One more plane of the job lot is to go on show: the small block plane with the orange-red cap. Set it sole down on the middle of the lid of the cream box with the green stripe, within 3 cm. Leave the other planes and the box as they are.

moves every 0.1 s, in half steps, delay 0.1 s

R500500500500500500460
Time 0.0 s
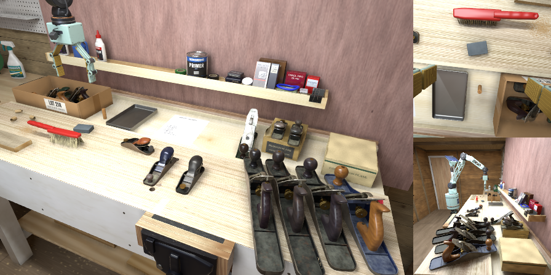C531 R355614558500600500409500541176e285473482

R513502491500490500460
R533508477500474500460
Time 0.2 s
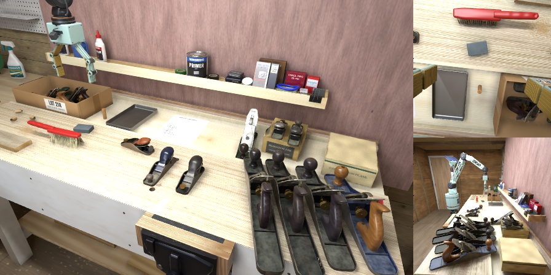C531 R356614558500600500408500540170e285473482

R555512465500464500460
R568516458500462500460
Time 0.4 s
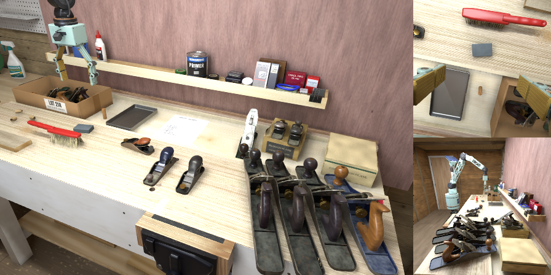C531 R360615555500600500404500528142e286473482

R574518453500462500460
R577520450500462500460
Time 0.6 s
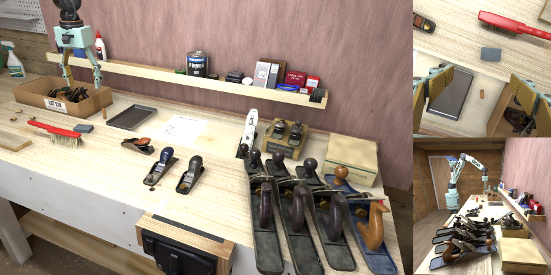C531 R368616550499600500401499514113e291475480

R575518452500462497472
R575518452500462497500
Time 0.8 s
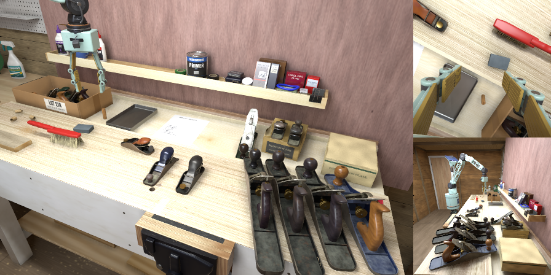C531 R376618544499600500400499499084e296477479

R574520450500464497500
R577522450500464497500
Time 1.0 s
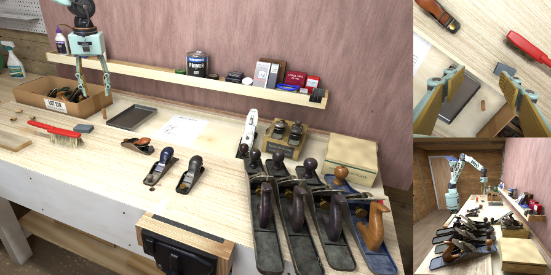C531 R384620539499600500401499484078e301479477

R575522452499462496500
R575524452499462496500
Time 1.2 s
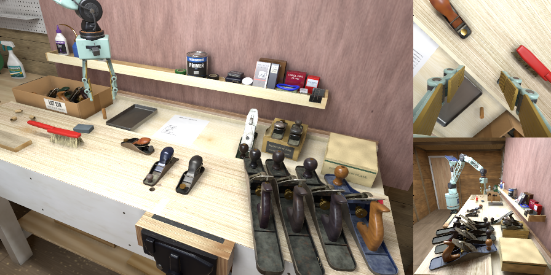C531 R393623533499600501404499470078e307482475

R574524453500462497500
R572526452500462497500
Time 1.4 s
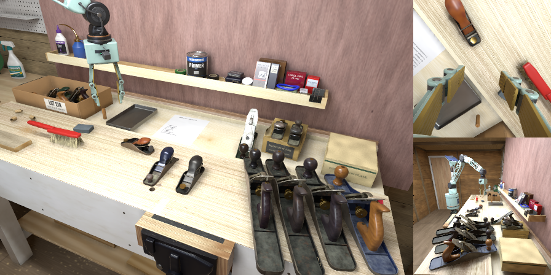C531 R401625528499600500410499457078e312485473

R574530453499462496500
R571532453499464496500
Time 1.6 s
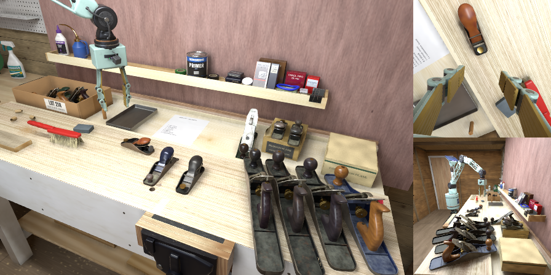C531 R409628523498600500417499444078e318488471

R569536454500464497500
R568542456500462497500
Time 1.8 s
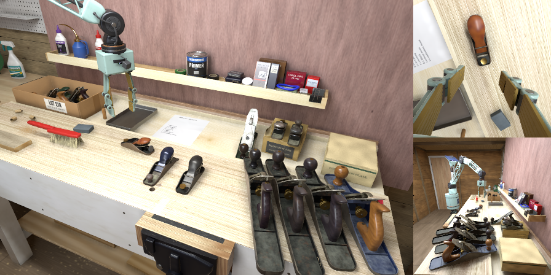C531 R416632518499600500426499433078e323492470

R556544464499462496500
R538546476499462496500
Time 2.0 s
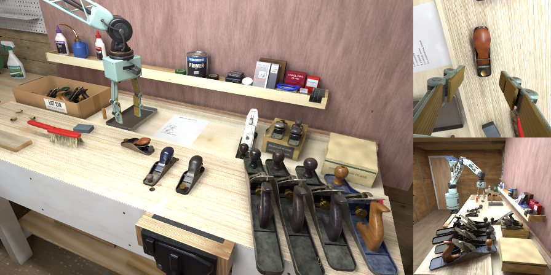C531 R424636513498600500437499422078e329497468

R519534488499472496500
hold
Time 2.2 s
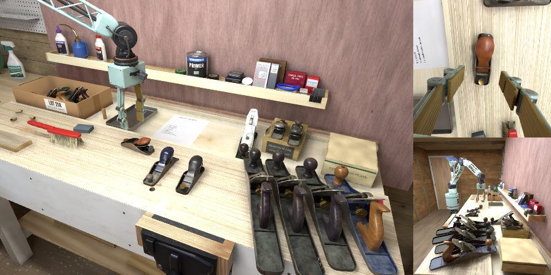C531 R427641511498600500449499414078e333500467

R500500500
hold
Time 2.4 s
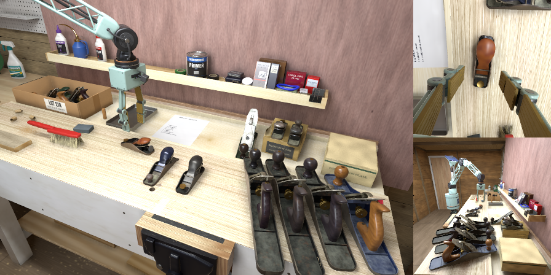C531 R427642511499600500451499413078e334501467

R501502501
R500518500
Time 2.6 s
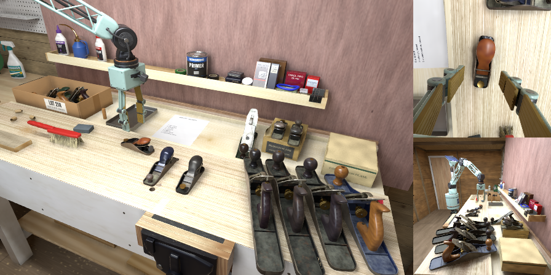C531 R428642511500600500450500413078e334501467

R504546499
R507574496
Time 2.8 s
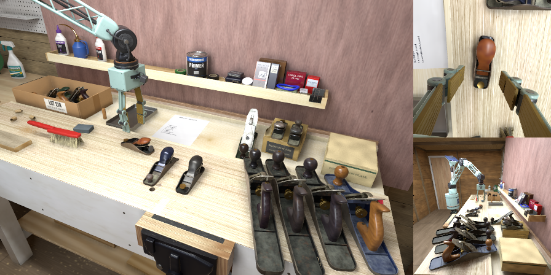C531 R428645511500600500450500413078e334501468

R504586496
R500578497501500499500
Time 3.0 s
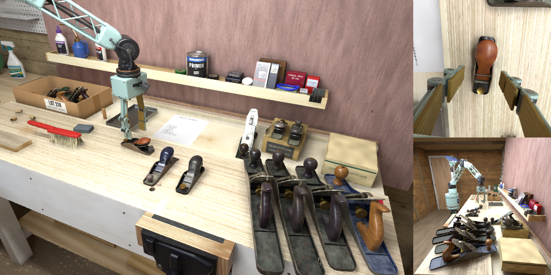C531 R429653510499600499450499413078e337505469

R500560500
R500540500
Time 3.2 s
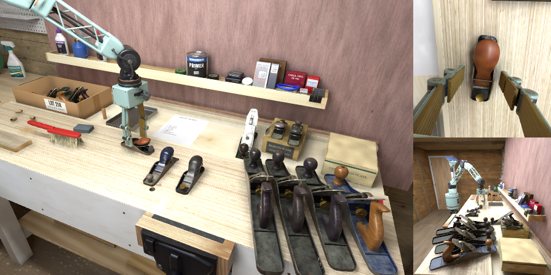C531 R428662510499600500450499413078e340509470

R500528500
R500516500
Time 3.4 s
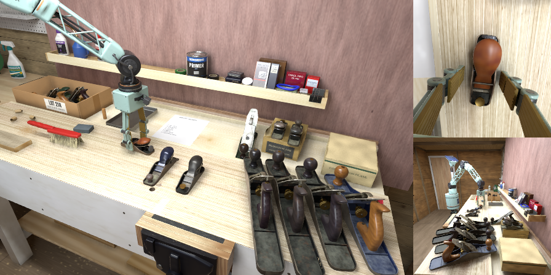C531 R428666510500600500450500413078e342512470

hold
R500500500
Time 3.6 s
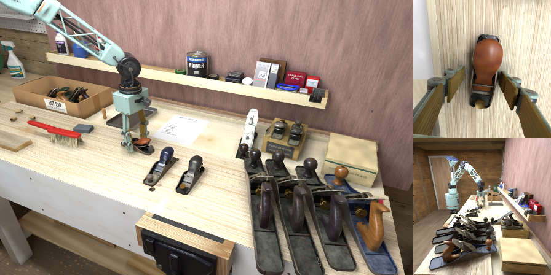C531 R429667510500600500450500413078e342512471

R500500500500500500460
R500500500500500500460
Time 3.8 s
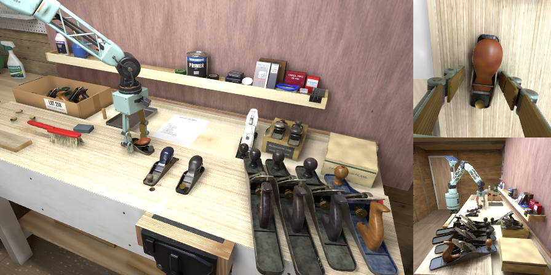C531 R429667510500600500450500413078e342512470

R500500500500500500460
R500500500500500500460
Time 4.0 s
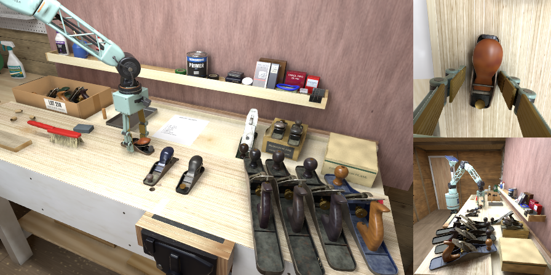C531 R429667510500600500450500413066e342512471

R500500500500500500460
R500500500500500500460
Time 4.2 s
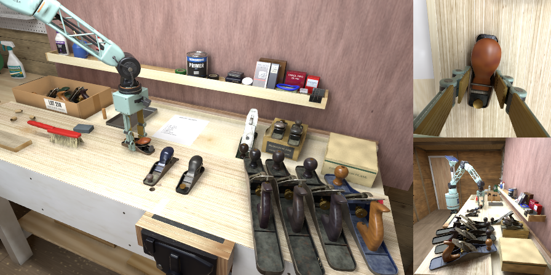C531 R429667510500600500450500413050e342512470

R500500500500500500490
R500500500500500500490
R500500500500500500490
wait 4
R500482500
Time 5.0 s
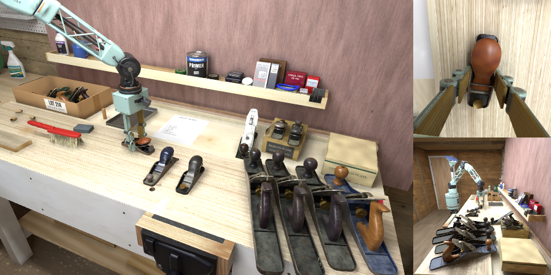C531 R429667510500600500450500413049e342512470

R500462500
R500434500
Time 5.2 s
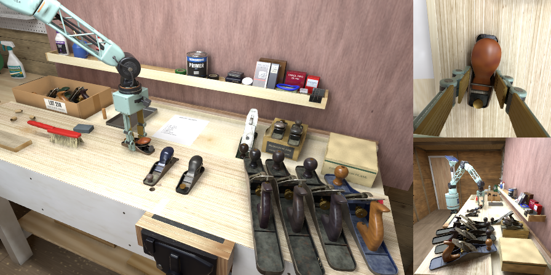C531 R429666510500600500450500413049e342512470

R501414501
R501404501
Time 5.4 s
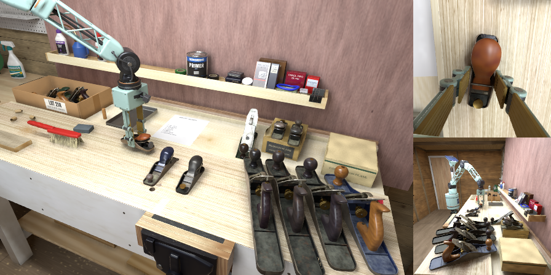C531 R429660510500600500450500413049e340509469

R504400502
R506402503
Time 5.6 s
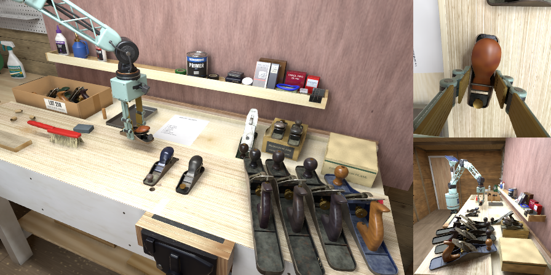C531 R429650510500600500450500413049e337504468

R511404506
R522408512
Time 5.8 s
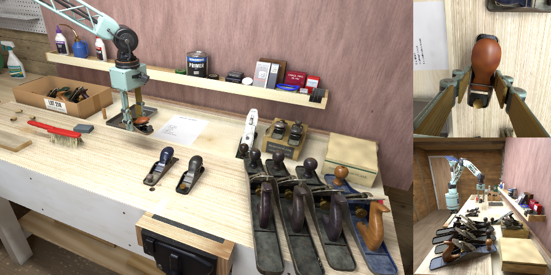C531 R429640510500600500450500413049e334501467

R535412517
R549422523
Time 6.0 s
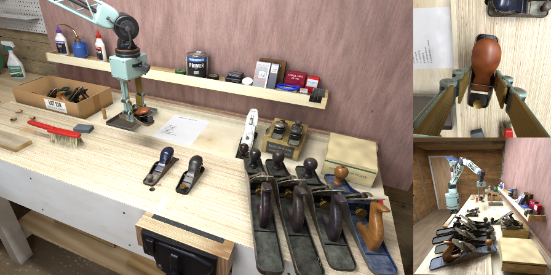C531 R431630511500600500450500413049e332499466

R560438529
R561464530
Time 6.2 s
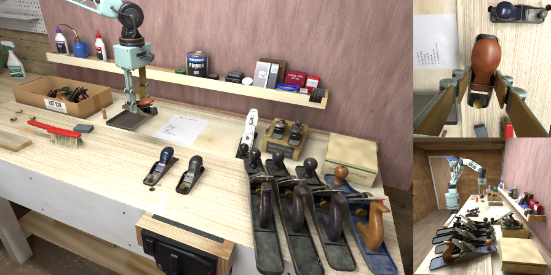C531 R436621514499600500450500413049e334501467

R554484526
R533494515
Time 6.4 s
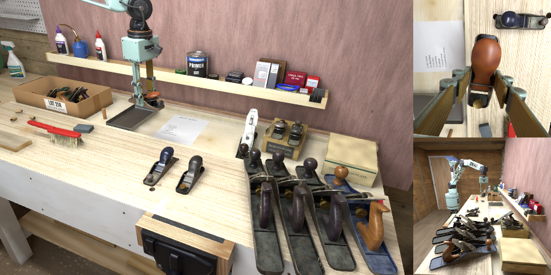C531 R442617517498600499450499413049e339507469

R511496506
hold
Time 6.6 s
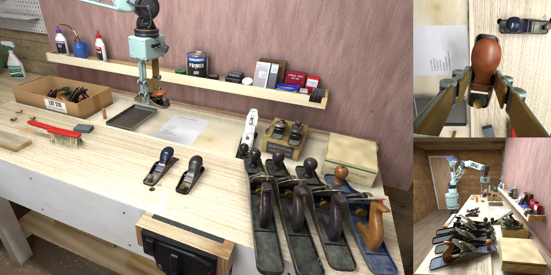C531 R447616519498600499450498413049e342512471

hold
hold
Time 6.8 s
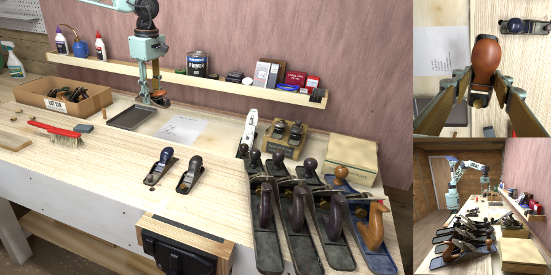C531 R447617519500600500450500413049e341511470

B500498500
B500494501
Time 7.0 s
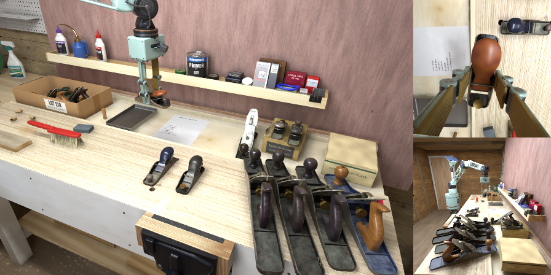C531 R447616519500600500450500413049e341511470

B500490502
B500486503
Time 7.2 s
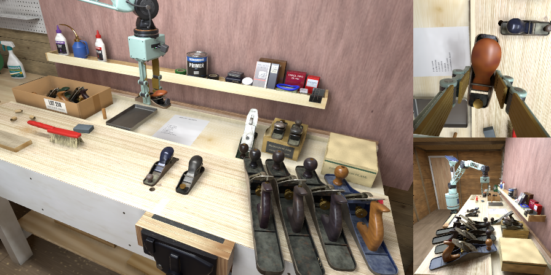C531 R447616519500600500450500413049e342511470

B501482503
B501478504
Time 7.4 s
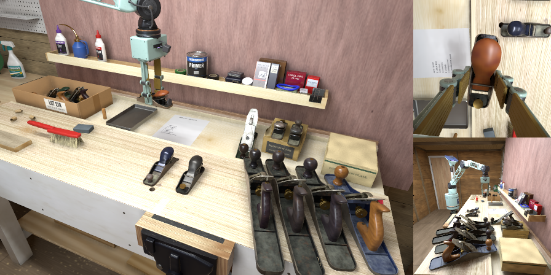C531 R450616519500600500451500413049e344511469

B500475505
B500471506
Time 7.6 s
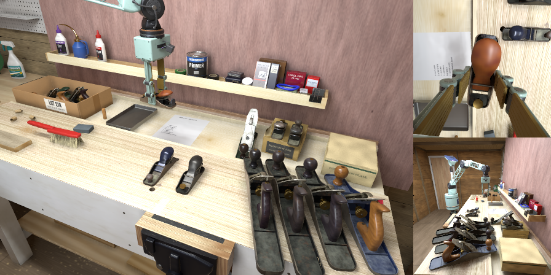C531 R453616518500600500451500413049e348511468

B500467506
B500463507
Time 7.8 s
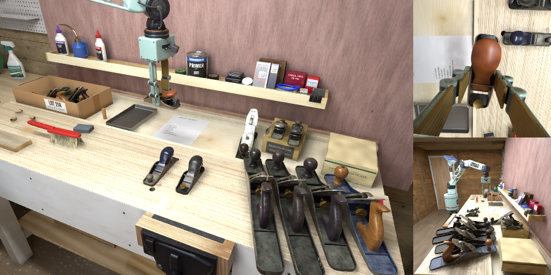C531 R458616518500600500452500412049e353511467

B500460507
B500456508
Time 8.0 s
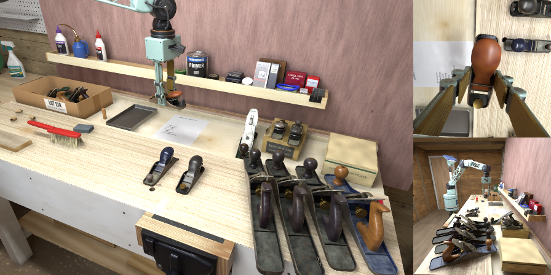C531 R464616517500600500453500412049e360511465

B499453509
B498450509
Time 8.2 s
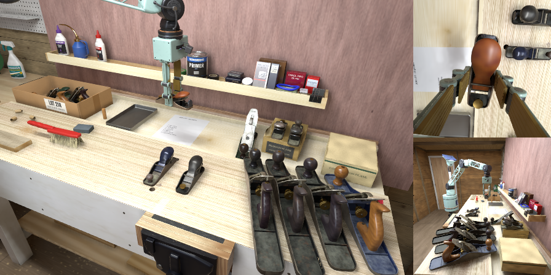C531 R471616516500600500454500411049e368511463

B499448509
B499445510
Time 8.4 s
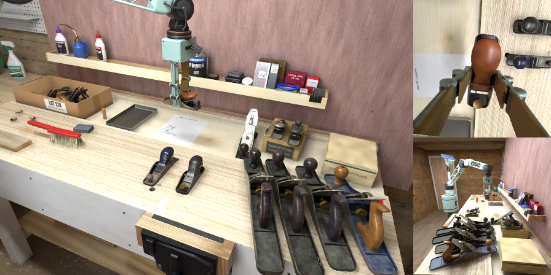C531 R479616515500600500455500411049e377511460

B497442511
B497439511
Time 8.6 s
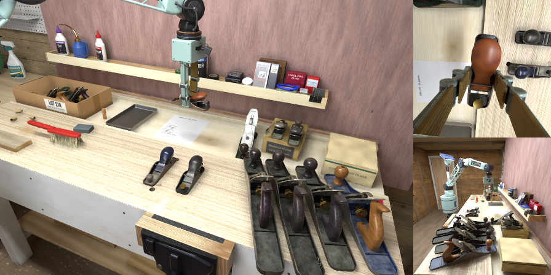C531 R489616514500600500456500410049e387511458

B497437512
B495435512
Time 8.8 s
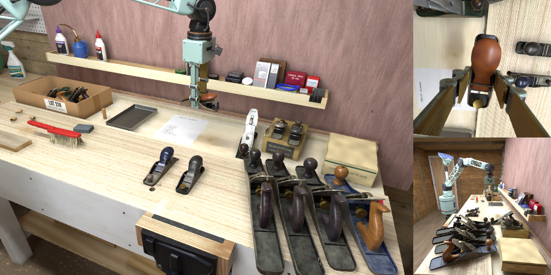C531 R499616512500600500458500409049e398511455

B495434512
B495432512
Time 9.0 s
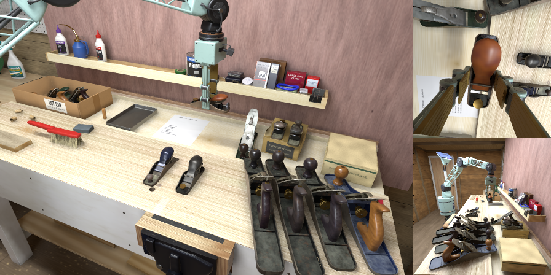C531 R509617511500600500460500409049e409511451

B493431513
B492430513
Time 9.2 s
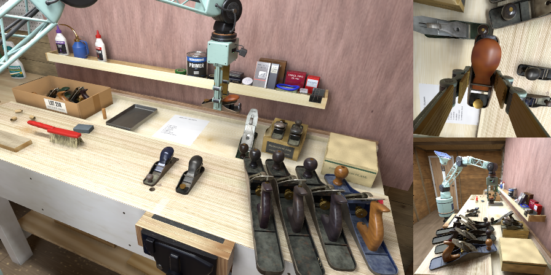C531 R520616509500600500461500408049e422511447

B492429513
B491428514
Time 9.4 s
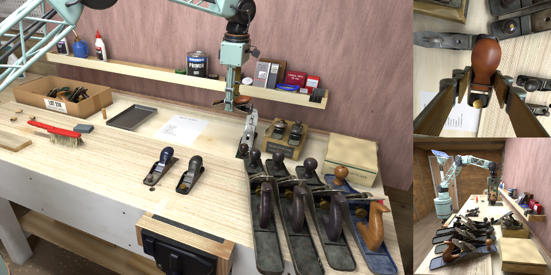C531 R532616507500600500463500407049e434511444

B490427514
B490427513
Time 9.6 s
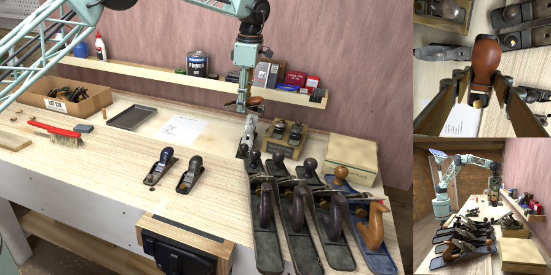C531 R543616505500600500465500406049e447511440

B489428513
B488429513
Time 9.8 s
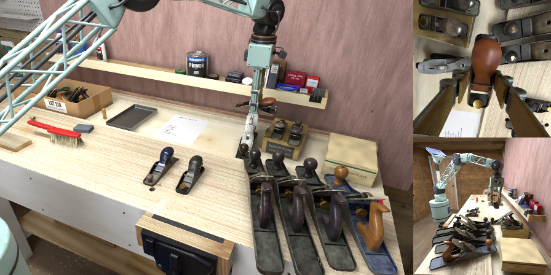C531 R555616503500600500467500406049e460511436

B488429513
R500496500 B487430513
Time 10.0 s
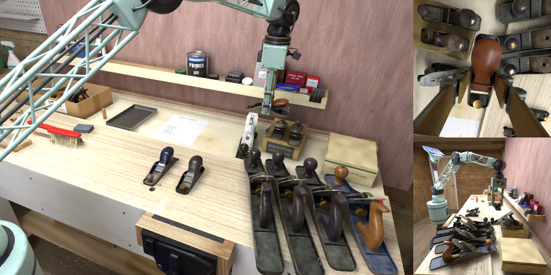C531 R566616501500600500469500405049e473511432

B486431513
B486432513
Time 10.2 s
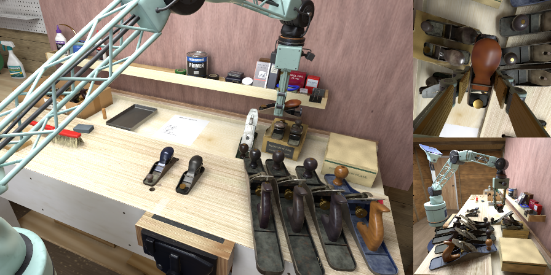C531 R578617499500600500471500404049e486511428

B486434513
B485436512
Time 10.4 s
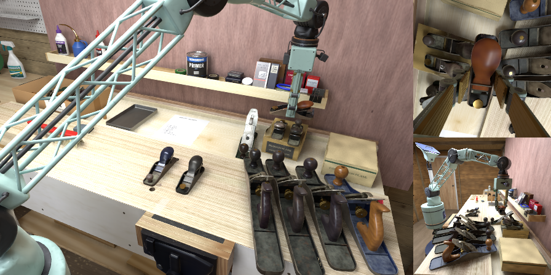C531 R589617497500600500473500404049e498511424

B485438511
B486440511
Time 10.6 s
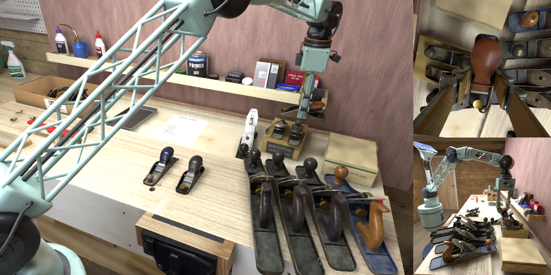C531 R599617495500600500474500403049e509511421

B485443511
B485445511
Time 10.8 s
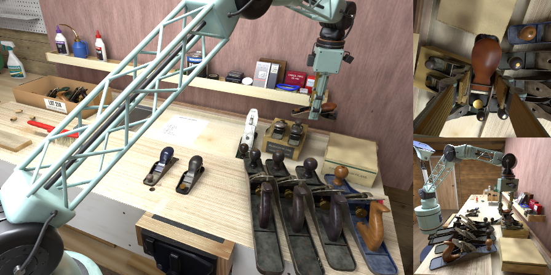C531 R609617493500600500476500403049e521511417

B486447510
B486450509
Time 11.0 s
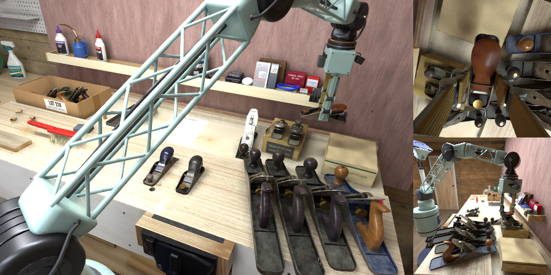C531 R617617491500600500478500403049e530511414

B486454509
B487457509
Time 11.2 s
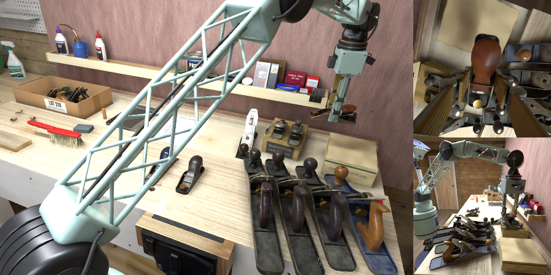C531 R625617489500600500479500402049e540511411

B488460508
B489463507
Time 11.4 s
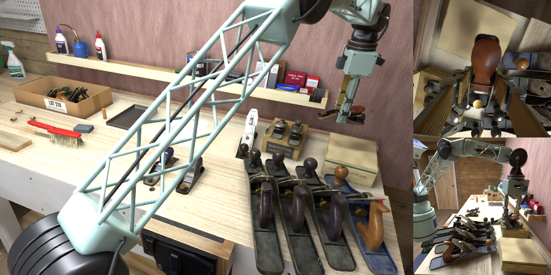C531 R632617488500600500480500402049e547511408

B490467506
B490470506
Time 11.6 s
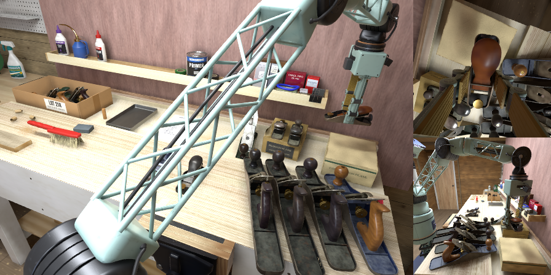C531 R638617486500600500481500402049e554511406

B491474505
B492477504
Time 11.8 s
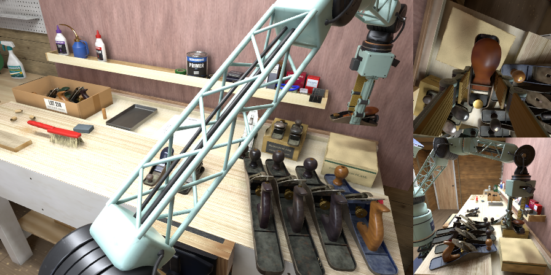C531 R643617485500600500482500402049e560511404

B494481504
B495485503
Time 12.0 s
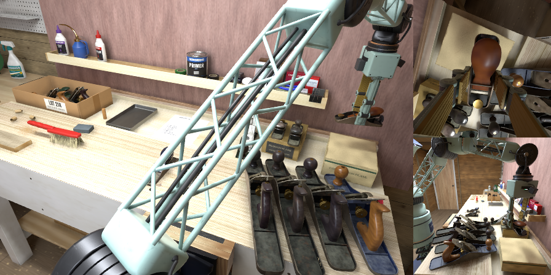C531 R646617484500600500483500401049e564511402

B496489502
B498493501
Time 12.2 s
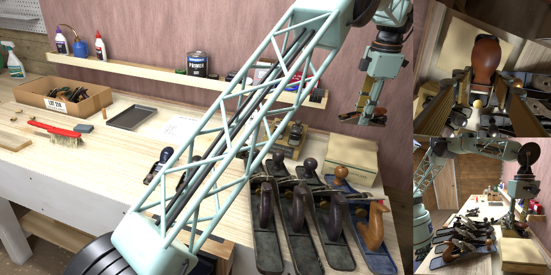C531 R649617484500600500483500401049e567511402

hold
hold
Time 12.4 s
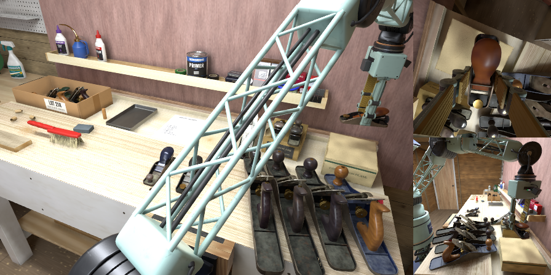C531 R650617484500600500484500401049e568511401

hold
hold
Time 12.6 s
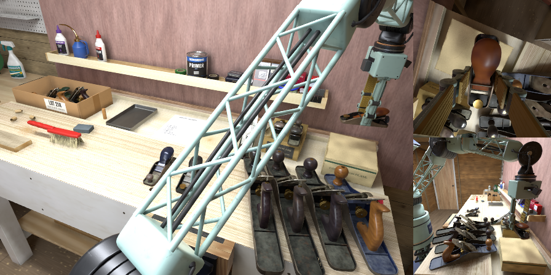C531 R650617484500600500484500401049e569511401

hold
R505520514
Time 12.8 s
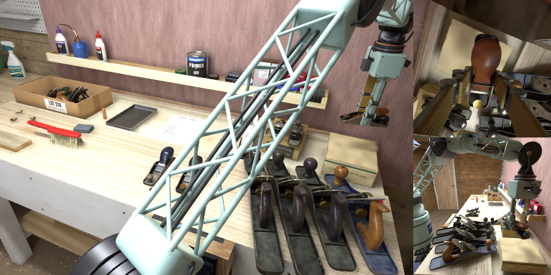C531 R650617484500600500484500401049e568511401

R510548529
R514578533
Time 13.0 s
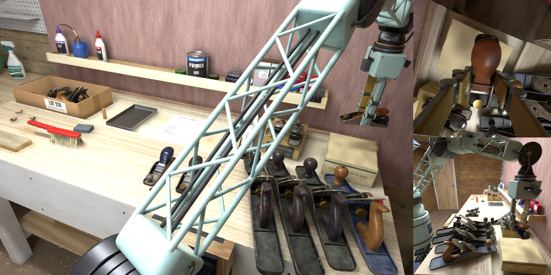C531 R651618484500600500484500401049e569513402

R510588526
R509592519
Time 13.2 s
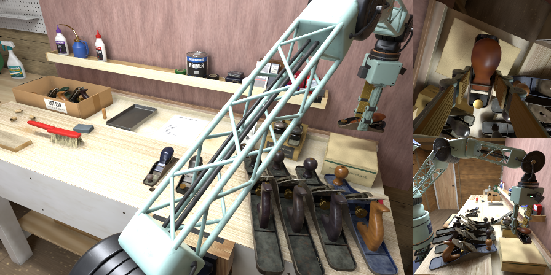C531 R652627488499600499484499401049e572520406

R505592512
R501578504
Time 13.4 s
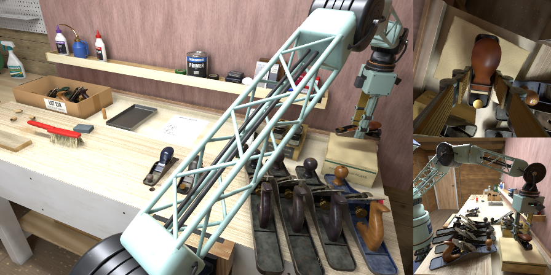C531 R653637491499600499484499401049e574526409

R499556501
R500530500
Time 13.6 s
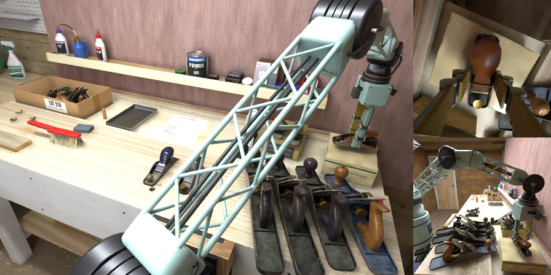C531 R653647491499600499484499401049e575529410

R500516500
R499504499
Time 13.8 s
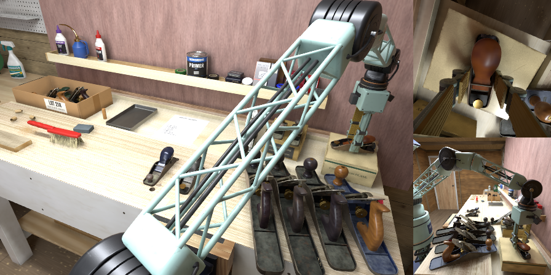C531 R653651491500600500484500401049e575530411

hold
hold
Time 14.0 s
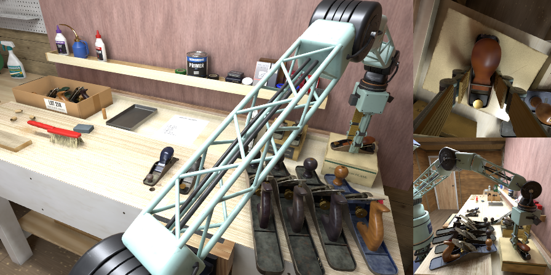C531 R653652491500600500484500401049e575530411

R499504499500500500528
hold
hold
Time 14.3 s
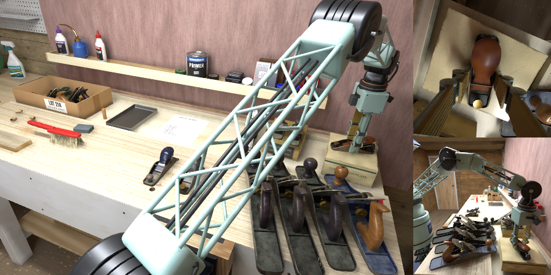C531 R653652491500600500484500401049e576530411

R500504500
hold
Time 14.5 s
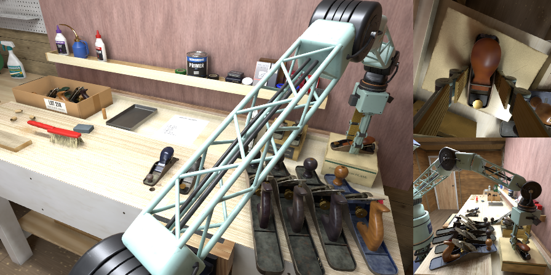C531 R653652491500600500484500401067e576530411

hold
R500484500
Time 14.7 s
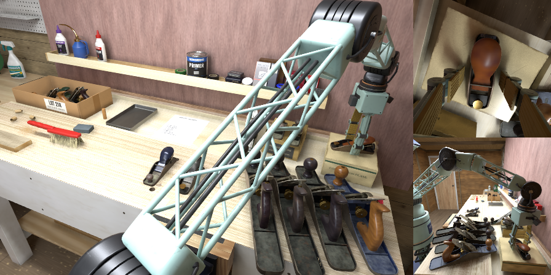C531 R653652491500600500484500401078e576531411

R500454500
R500424500
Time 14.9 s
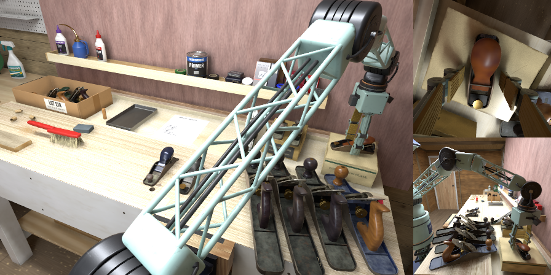C531 R653651491500600500484500401078e575530411

R500406500
R495404494
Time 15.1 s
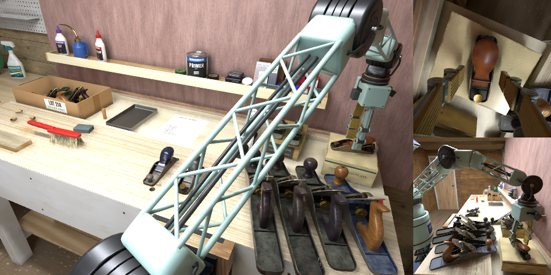C531 R653643491500600500484500401078e574527410

R488404487
R474414472
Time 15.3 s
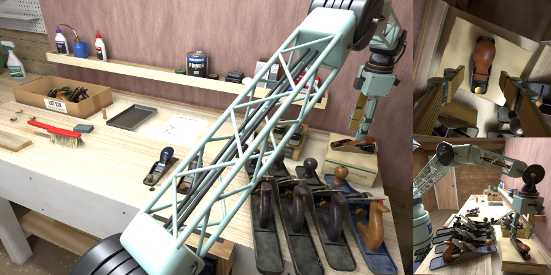C531 R653633491500600500484500401078e572523408

R458432455
R447452443
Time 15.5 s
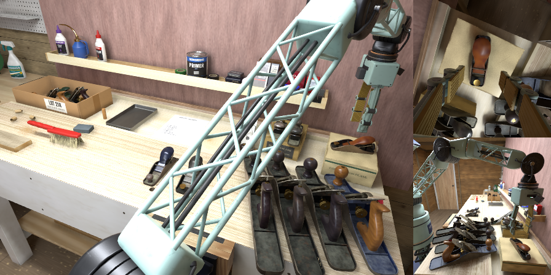C531 R650623488501600501484501401078e569516405

R445470444
R460488460
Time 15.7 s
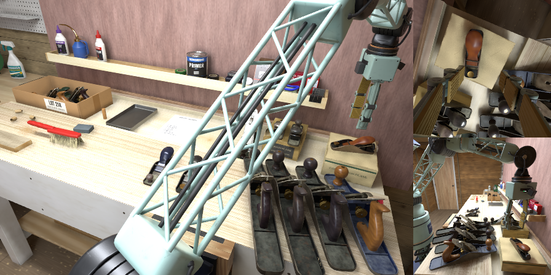C531 R645618482501600501484501401078e564505399

R482498481
R497502497
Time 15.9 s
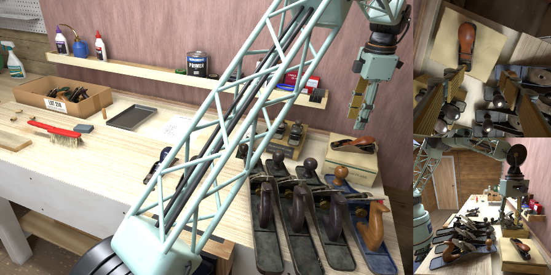C531 R640616477501600501484501401078e560499395

hold
hold
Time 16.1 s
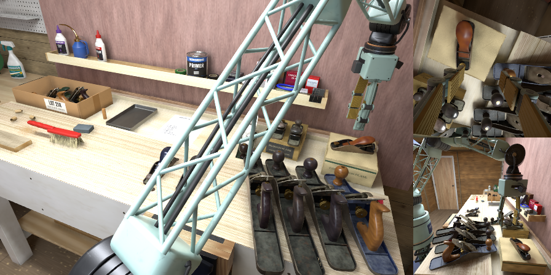C531 R639616477501600501484501401078e560498395

hold
hold
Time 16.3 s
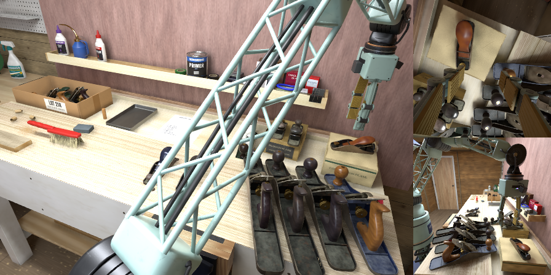C531 R639616477500600500484500401078e560499395

hold
hold
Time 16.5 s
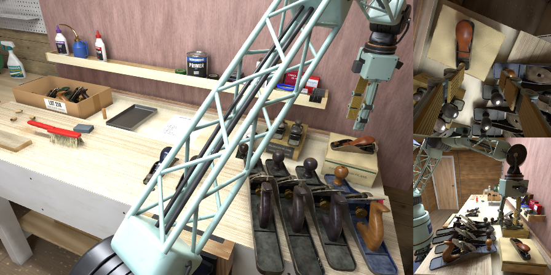C531 R639616477500600500484500401078e561499395

hold
hold
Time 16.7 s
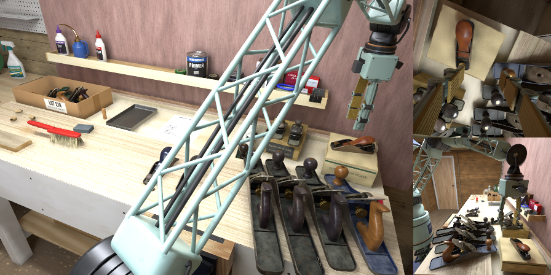C531 R639616477500600500484500401078e561499396

hold
hold
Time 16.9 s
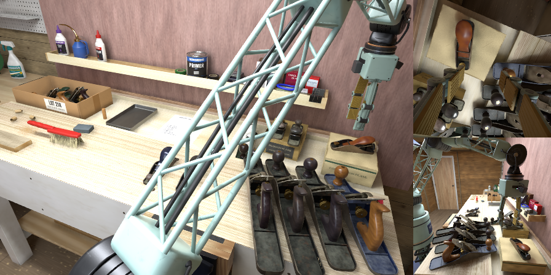C531 R639616477500600500484500401078e561499396

hold
hold
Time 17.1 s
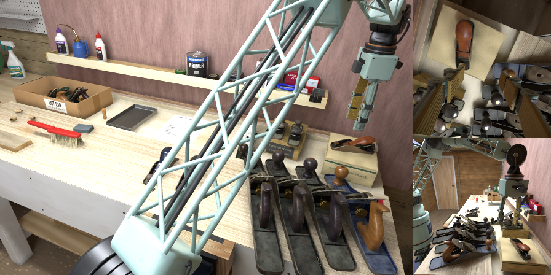C531 R639616477500600500484500401078e561499396

done
